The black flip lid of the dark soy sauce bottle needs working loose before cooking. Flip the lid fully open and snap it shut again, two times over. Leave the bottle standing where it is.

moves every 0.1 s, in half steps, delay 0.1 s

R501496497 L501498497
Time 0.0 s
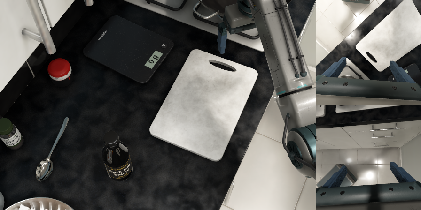C559 R662719458457590508538510592110e706707373 L546720422500600500405500470110e571699341

L493498492501502502500
L483502487500504504500
L464504475501510509500
L444508461501516513500
L419512444502524520500
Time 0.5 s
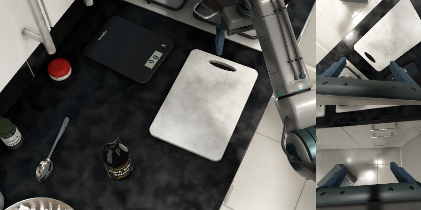C559 R662719458457590508539510592110e706707373 L543720420498600500404498472110e570700340

L397514427502530527500
L383512411498536532500
L377506401496540535500
L379498396492544540500
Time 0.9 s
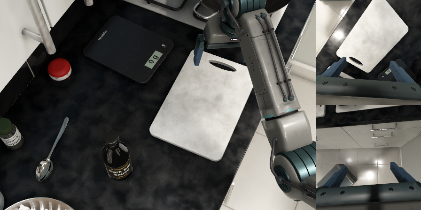C559 R662719458457590508539510592110e706707373 L528723410484599502402485488110e563707330

L384490393488546542500
L393480392484546543500
L403472393479546543500
L414464396476546542500
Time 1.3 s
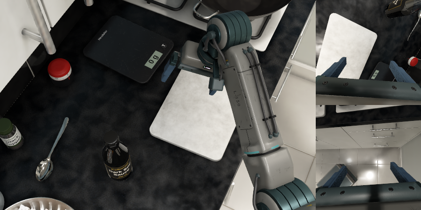C559 R662719458457590508539510592110e706707373 L506722390460592504410460518110e551715310

L425460398474546542500
L435452404472546543500
L445448409469544542500
L454444416468542540500
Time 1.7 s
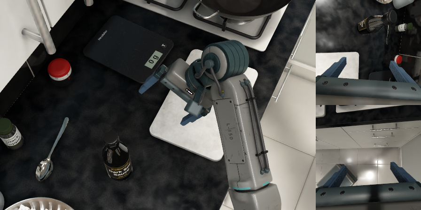C559 R662719458457590508538510592110e706707373 L494716375443582505428447544110e545718298

L462442422467540539500
L470444431468536536500
L479450442472530531500
L488460456477522523500
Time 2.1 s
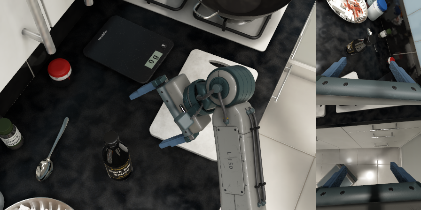C559 R662719458457590508539510592110e706707373 L487707362427568507454444569110e538718282

L493470469483516518500
L498480480490510511500
hold
hold
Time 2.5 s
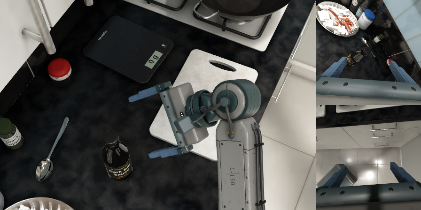C559 R662719458457590508539510592110e706707373 L485702356420559508470448580110e535716274

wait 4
L502494496
hold
hold
hold
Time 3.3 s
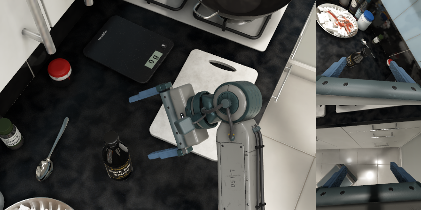C559 R662719458457590508539510592110e706707373 L485701356420559508470448580110e534716274

L501498497500500500486
L493500497497504499500
L482504494496506498467
L468508494493510497500
R501498497 L457510491492514495460
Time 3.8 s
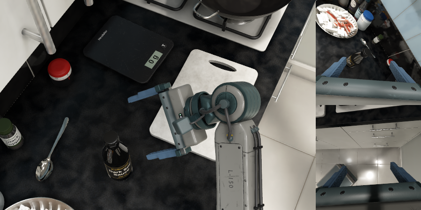C559 R662719458457590508539510592110e706707373 L484702356420559509471449581104e533715273

L452512489491516496474
L451512488491516496486
L459512490492514495500
L467508492495512496500
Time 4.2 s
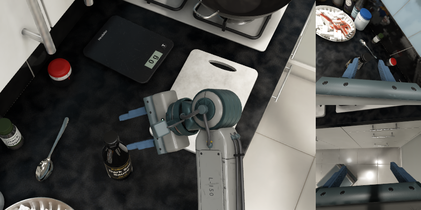C559 R662719458457590508539510592110e706707373 L476704354422562512477454586050e525709266

L482504494496508498500
hold
hold
L502496499
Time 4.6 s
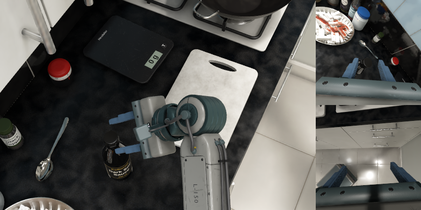C559 R662719458457590508539510592110e706707373 L471706353424564515481457588050e520704261

hold
hold
L489520502500494500500
L476540503500490500500
L470546504500490500500
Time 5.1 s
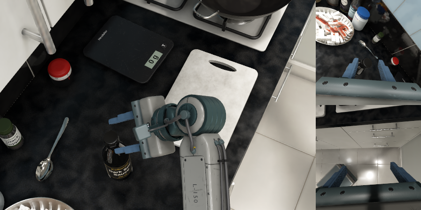C559 R662719458457590508539510592110e706707373 L471706354424563514480457588050e520704262

L470536504500494500500
L478522502
L486512499
hold
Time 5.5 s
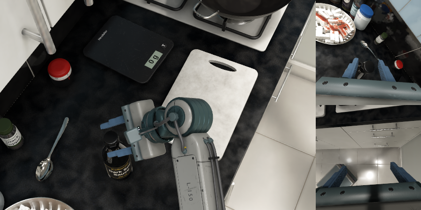C559 R662719458457590508539510592110e706707373 L465713355424564511476457587050e523707264

hold
hold
L502496499500500500474
hold
hold
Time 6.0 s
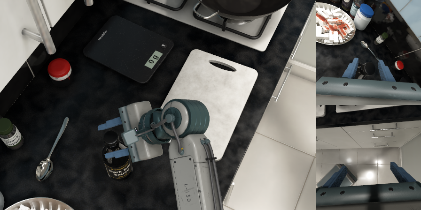C559 R662719458457590508539510592110e706707373 L464714355424564511476457587050e523707264

hold
hold
hold
L502498496
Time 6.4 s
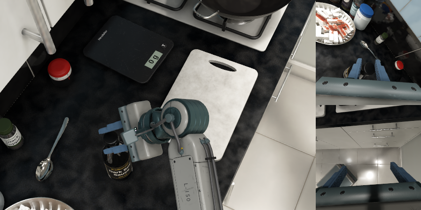C559 R662719458457590508539510592110e706707373 L464714355424564511476456587032e523707264

L501506497
L500512496
L498512497492500498490
L498514497485500495500
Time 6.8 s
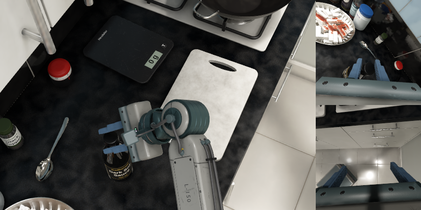C559 R662719457457590508539510592110e706707373 L464714355423563512477455586032e523707263

L496514498479500492500
L498512497473500490500
L500512496469498488500
L500508496466498486500
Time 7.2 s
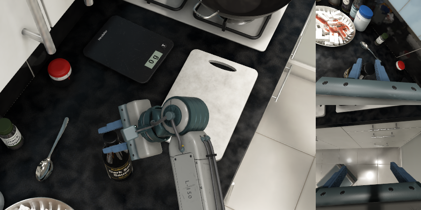C559 R663719458457590508539510592110e706707373 L464714355423564508477461589032e523708266

L502502496463498485500
L503496498466500486500
L501498502476500491500
hold
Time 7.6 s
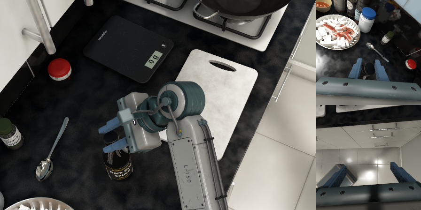C559 R662719457457590508539510592110e706707373 L464713355428569494474481595032e525709277

hold
L502504496
hold
hold
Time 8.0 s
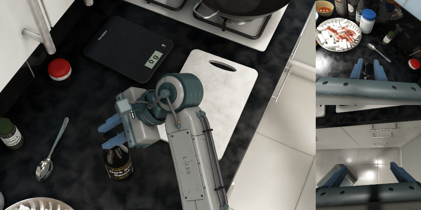C559 R662719458457590508539510592110e706707373 L465711355428569492474483595025e526708278

hold
L500508500
hold
hold
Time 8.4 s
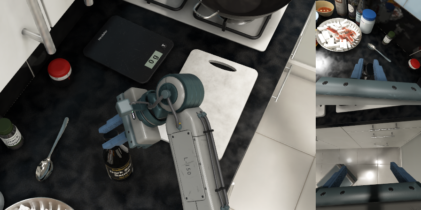C559 R662719458457590508539510592110e706707373 L465711355428569492474483595025e526709278

L499500498500500500500
hold
hold
hold
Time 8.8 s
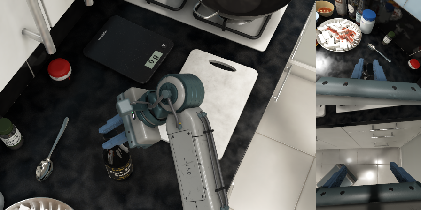C559 R662719458457590508539510592110e706707373 L464711355427568492474483595024e526709278

hold
L502498499499500498527
L502494499
hold
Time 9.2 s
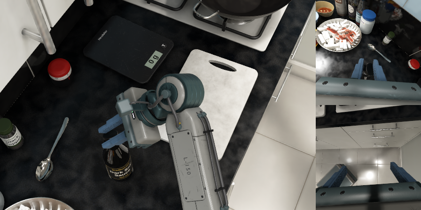C559 R662719458457590508539510592110e706707373 L464711355427568492474483595023e525708278

L503496501
L510502501498500497500
L518508503497500495500
L518508503
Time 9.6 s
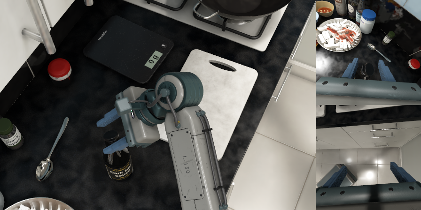C559 R662719458457590508539510592110e706707373 L464711355428569492474484595050e526708279

L510506505
L504498507
L499492510
L499484510
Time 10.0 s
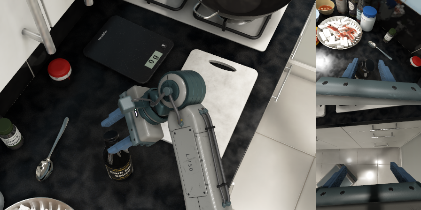C559 R662719458457590508539510592110e706707373 L466713356430570491474486595050e527710281

L498478513497500499500
L498472515495500499500
L496468524492500498500
L494468532489500497500
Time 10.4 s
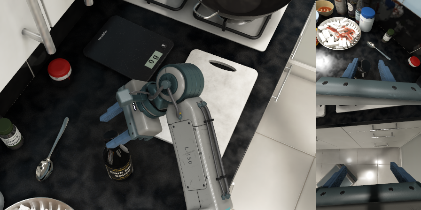C559 R662719458457590508539510592110e706707373 L466709359430571490474488596051e528708287

L492474537486500497500
L492482540486500497500
L492494540486500497500
L492504537486500497500
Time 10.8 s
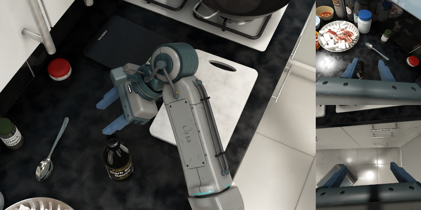C559 R662719458457590508539510592110e706707373 L464706364431571485473495596051e529707296

L495514534486502497500
L495518526489502497500
L496522521489500497500
L498520513492500498500
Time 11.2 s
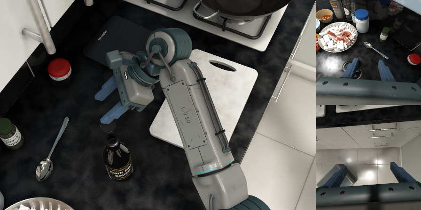C559 R662719458457590508539510592110e706707373 L462708371433571480474503596051e533705305

L500516507495500499500
L499510503
hold
hold
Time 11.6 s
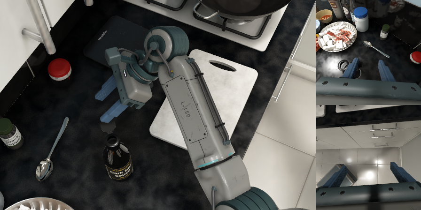C559 R662719458457590508539510592110e706707373 L462711373434571477474507596051e534705309

hold
L499492505495500499500
L495486515491498496500
L490488530486498497500
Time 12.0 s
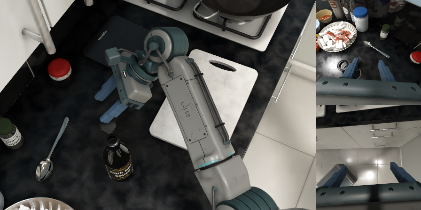C559 R662719458457590508539510592110e706707373 L462711373434571476474508596050e534704309

L489496539486498497500
L494514532486500497500
L499526514489500497500
L504532495
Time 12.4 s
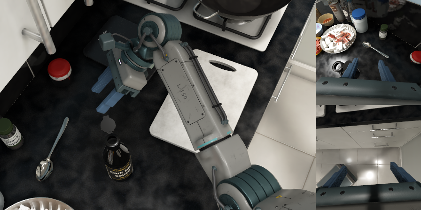C559 R662719458457590508539510592110e706707373 L460712379436570469473517595050e536699319

L504524484
L505508478
L505488481
L506468480507500503500
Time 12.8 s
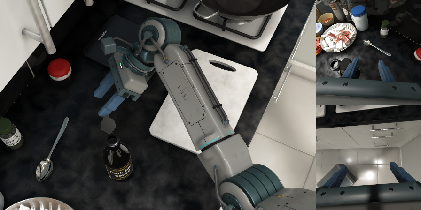C559 R662719458457590508539510592110e706707373 L460716378436570468473519594050e537701318

L510456478515500505500
L512450469523500507500
L514452461527500507500
L514462454530500507500
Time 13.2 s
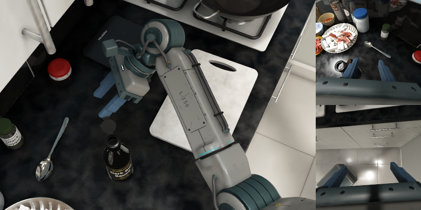C559 R662720458457590508539510592110e706707373 L461710374434570473473512596050e535703312

L515476451531500509500
L515492451531500509500
L514502457531500509500
L513510464530500507500
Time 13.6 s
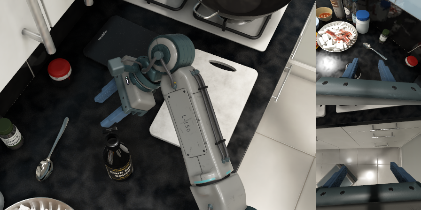C559 R662719457457590508539510592110e706707373 L463706367431571486473493596050e530707298

L510516470527500507500
L508522479522500505500
L506526487519500505500
L505528492
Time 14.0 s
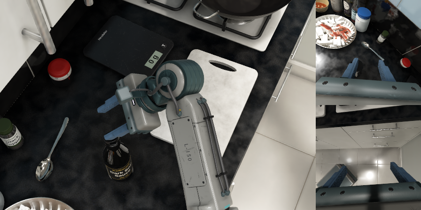C559 R662719458457590508539510592110e706707373 L465709362428569497474476594051e527709284

L502530496
R500500500 L500532500
L497530502
L496510500
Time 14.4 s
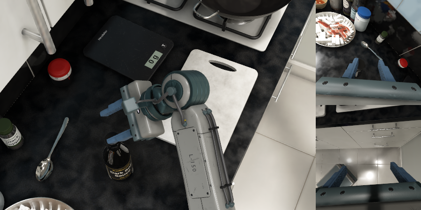C559 R663719457457590508538510592110e706707373 L466710360426567501475471592050e527710280

L495488496
L505482481505498497500
L518480464510500501500
L530494456520500506500
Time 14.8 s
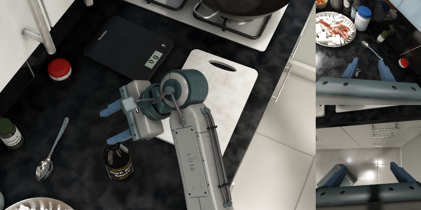C559 R662720458457590508539510592110e706707373 L466709360427568500474472592050e526709280

L534506463528500509500
L524510478525500506500
R503498498 L514508492
L503504501
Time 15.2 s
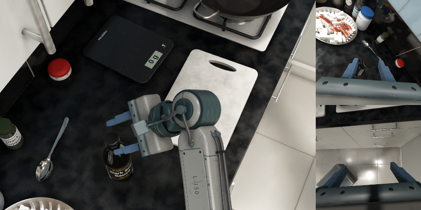C559 R663719457457590508539510592110e706707373 L470710354424564510475458587050e524708265

hold
hold
hold
hold
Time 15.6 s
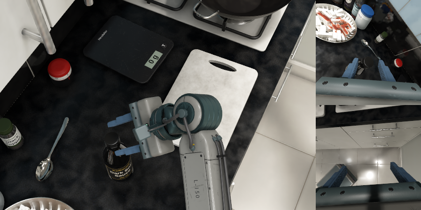C559 R662720458457590508539510592110e706707373 L470711355424564510475457587050e524708265

L504494495
L504494495
hold
hold
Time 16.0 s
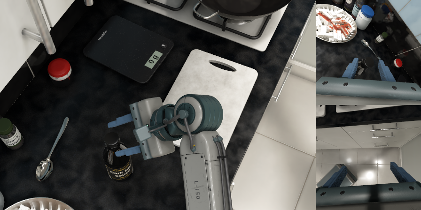C559 R662719457457590508539510592110e706707373 L470710354424564510475457587050e524708265

hold
hold
L489510497500498500500
L474522499500496500500
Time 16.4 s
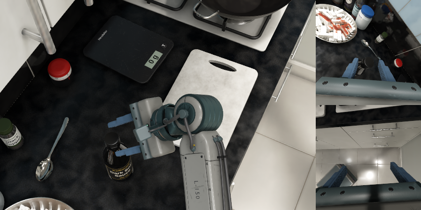C559 R662719458457590508539510592110e706707373 L470710354424564510475457587050e523708265

L468528501
L472522500
L486512499
hold
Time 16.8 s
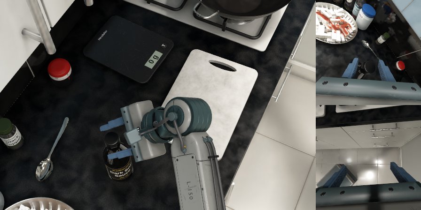C559 R662720458457590508539510592110e706707373 L465715354424565509474458587050e523708265

hold
L503496498501500502473
L502496499
hold
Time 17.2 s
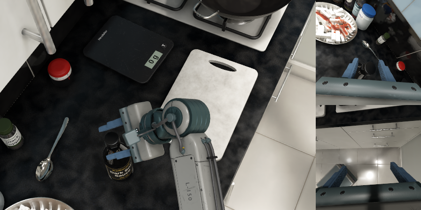C559 R662719458457590508539510592110e706707373 L465715354424564509474457586050e524708265

L502496499500500500500
hold
hold
hold
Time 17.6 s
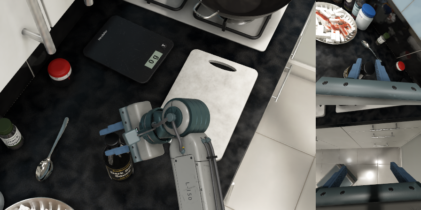C559 R662719458457590508539510592110e706707373 L465715354424564509474457586034e524708265

hold
L501498497
L501504497
L498510497
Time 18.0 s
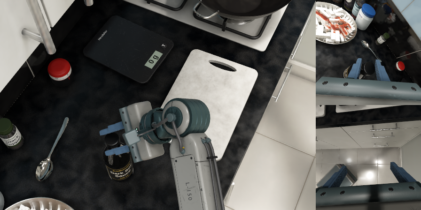C559 R662719458457590508539510592110e706707373 L465715354424564509474457586034e524708265

L498512497495500499500
L498512497488500496500
L497512495481500493500
L497512495473500490500
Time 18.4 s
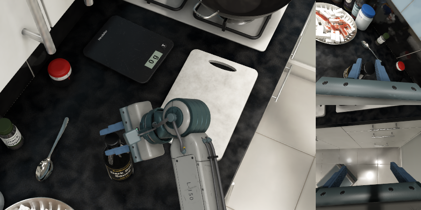C559 R663719457457590508539510592110e706707373 L465715355424564509474458587033e524708265

L497510495468500489500
L498508497467500487500
L499502498467498487500
L501498497468498486500
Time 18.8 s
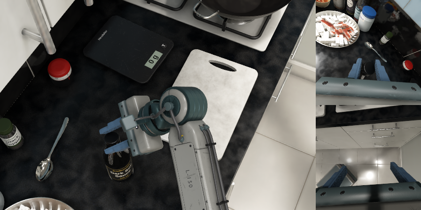C559 R663720458457590508539510592110e706707373 L465714355427568497473474593033e525709274

L501498497478500490500
L502498496487500494500
hold
hold
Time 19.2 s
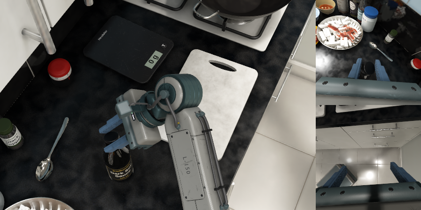C559 R662720458457590508538510592110e706707373 L465714355429570491472484595033e526709279

hold
hold
L501504497
L502498499500500500500
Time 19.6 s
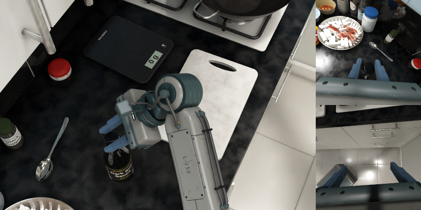C559 R662719458457590508539510592110e706707373 L465713355429570490472485595032e526709279

hold
hold
hold
hold
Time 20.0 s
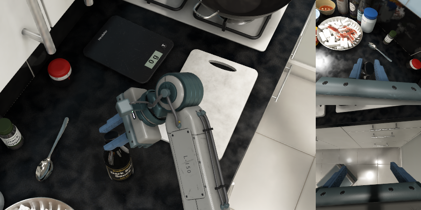C559 R662719458457590508539510592110e706707373 L465712355429569491472484595029e526709279

hold
L501506497499500498521
hold
hold
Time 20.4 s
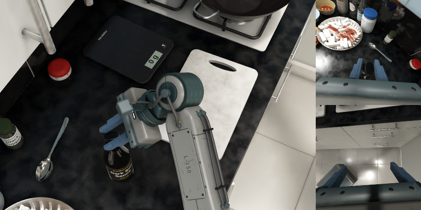C559 R662719458457590508539510592110e706707373 L465712355428569491472483595029e526709279

hold
hold
hold
hold
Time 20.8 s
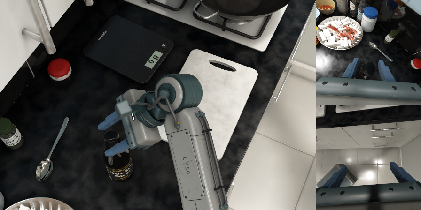C559 R662719458457590508539510592110e706707373 L465714355429570491472484595050e526709279

L509490504499500498500
L515486510
L513480513496500498500
L508476514
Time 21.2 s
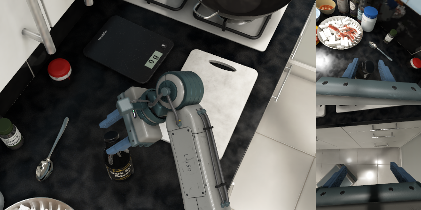C559 R662719458457590508539510592110e706707373 L466712356430571490472485595050e527709280

L501472518493500500500
L496470521492500498500
L493470530489500497500
L489472537488500496500
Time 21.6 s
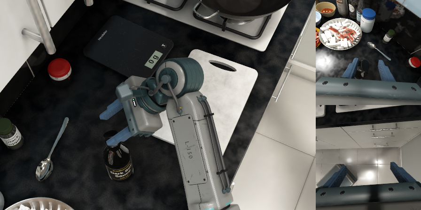C559 R662719458457590508539510592110e706707373 L466708359430571487472489595050e528709287

L490482541486500497500
L492492540486500497500
L492504537486500497500
L492512533486500497500
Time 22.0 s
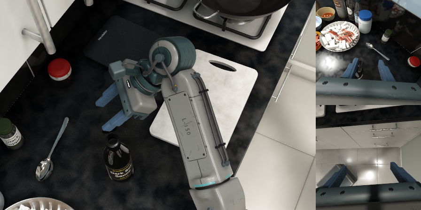C559 R662720458457590508539510592110e706707373 L464706366432571482471498596050e530706298

L493518527489500497500
L496522521489500497500
L499520514492500498500
L499516510495500499500
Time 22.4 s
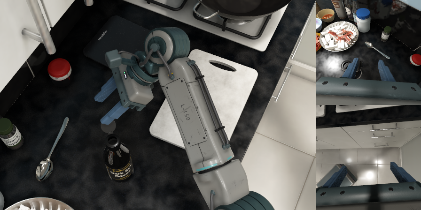C559 R662719458457590508539510592110e706707373 L462710371434571476471506596050e534705308

L499510503497500499500
L500504500
hold
hold
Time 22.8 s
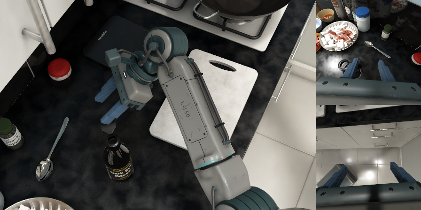C559 R662719458457590508539510592110e706707373 L462712372434571475471507595050e534705309

hold
hold
L500498500
L498500501
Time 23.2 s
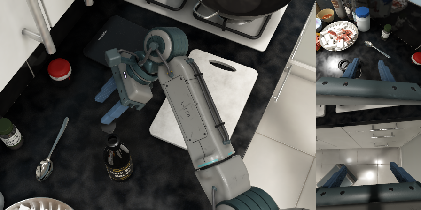C559 R662719458457590508539510592110e706707373 L462712372434571475471507595050e534705309

hold
hold
L502498499
hold
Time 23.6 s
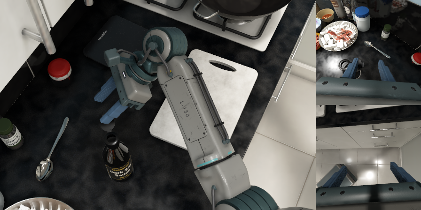C559 R662719458457590508539510592110e706707373 L462712372434571475471507595050e534704309

hold
L499490505495500499500
L495482515491500496500
L491484531488500496500
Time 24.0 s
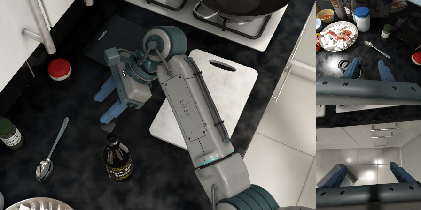C559 R662719458457590508539510592110e706707373 L461711373435571473471510595050e535703311

L490496541486502497500
L492512533486502497500
L497526514487500498500
L503530493492500498500
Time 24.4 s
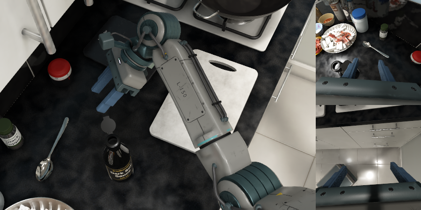C559 R662720458457590508539510592110e706707373 L459712379436570468472517594050e536699319

L506526482
L506508480
L506488480503500501500
L506468480508500502500
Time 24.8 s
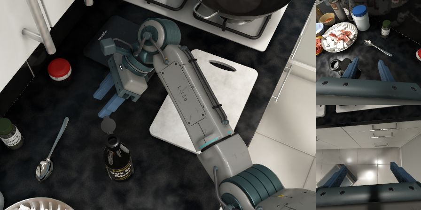C559 R662719458457590508539510592110e706707373 L460716377437570467472520594050e537700318

L509456476516500504500
L512450469523500507500
L513452464528500509500
L515464456530498510500
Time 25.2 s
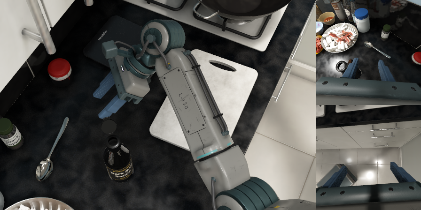C559 R662720458457590508539510592110e706707373 L461709373435571473472510595050e535702312

L517476450531498509500
L515492451531500509500
L515502456531500509500
L513510464528500509500
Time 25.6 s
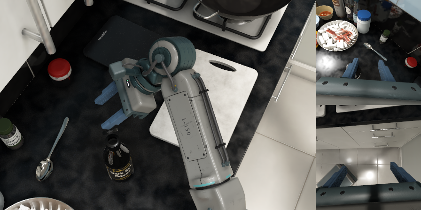C559 R662719458457590508539510592110e706707373 L464706365430570488472488595050e529707294

L513516471526500508500
L509520480522500505500
L506526487519500505500
L503528493
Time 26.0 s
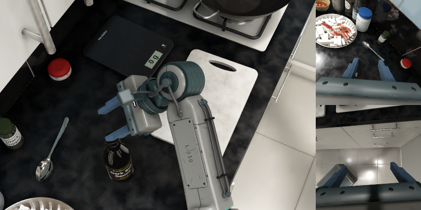C559 R662719458457590508539510592110e706707373 L465709361428569497472475593050e527709285

L502530496
L501532497
hold
L493510500
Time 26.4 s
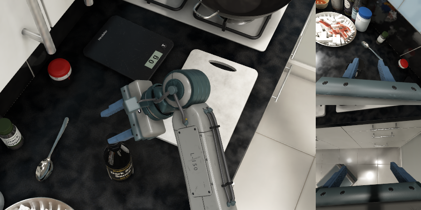C559 R663719457457590508538510592110e706707373 L466710360425567499473471592049e528710281

L493490500
L493486500
L495486499
hold
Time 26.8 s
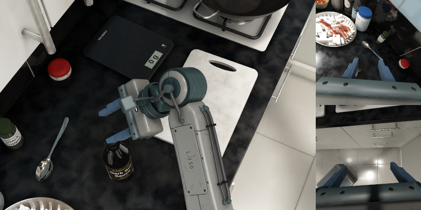C559 R662720458457590508539510592110e706707373 L465709361427568499472472592050e527709281

hold
hold
hold
hold
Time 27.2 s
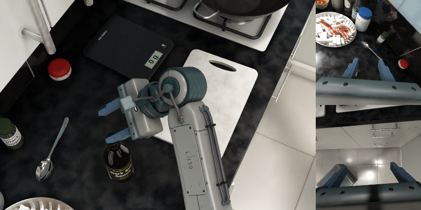C559 R662719457457590508539510592110e706707373 L465708360427568499472472592050e526709281

L500498500
L500498500
hold
hold
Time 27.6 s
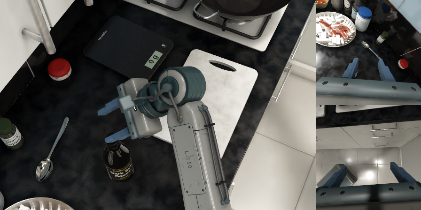C559 R662719458457590508539510592110e706707373 L465709361427568499472472592050e526709281

hold
hold
hold
L506486499
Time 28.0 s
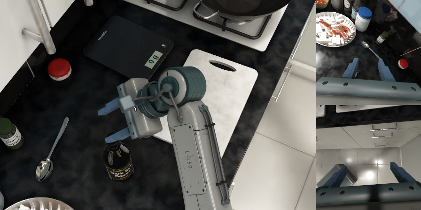C559 R662719458457590508539510592110e706707373 L465709361427568499472472592050e526709281

L511470498501500502517
L514440501
L515416505500500500540
L509396511500500500540
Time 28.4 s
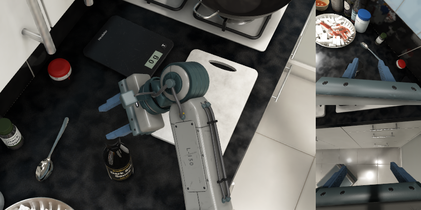C559 R662719458457590508539510592110e706707373 L466703361427568499473471592058e526708282

L504392514500500500540
L498408513500500500520
L498432508
L499460503
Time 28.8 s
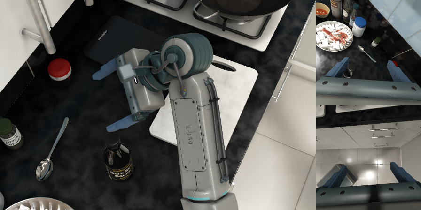C559 R662720458457590508539510592110e706707373 L467686364427568500473471592110e522701292

hold
hold
hold
L502496499
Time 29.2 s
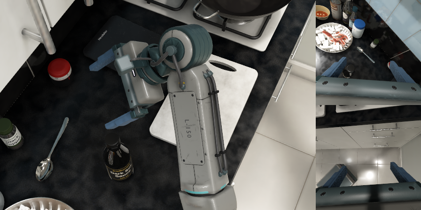C559 R662719458457590508539510592110e706707373 L466684364427568500473471592110e522701293

hold
hold
L503496498
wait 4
L504496495
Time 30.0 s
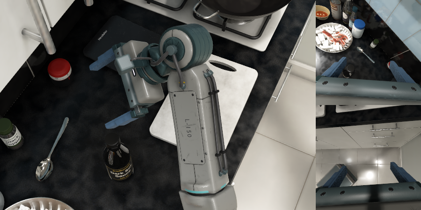C559 R662719458457590508539510592110e706707373 L466683364427568500473471592110e522701294

hold
hold
hold
hold
hold
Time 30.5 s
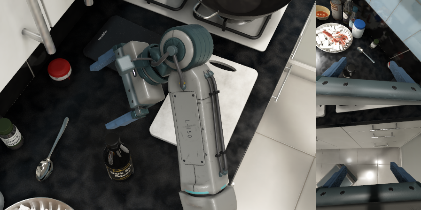C559 R662719458457590508539510592110e706707373 L467683363427568500473471592110e522701293

hold
hold
hold
hold
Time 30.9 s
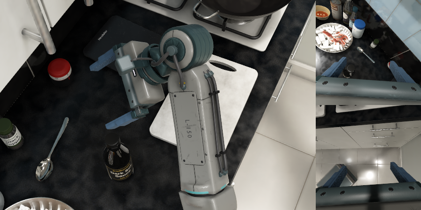C559 R662719458457590508539510592110e706707373 L467683363427568499473471592110e522701293

hold
hold
hold
hold
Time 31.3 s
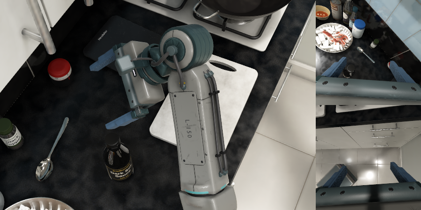C559 R662719458457590508539510592110e706707373 L467683363427568499473471592110e522701293

done
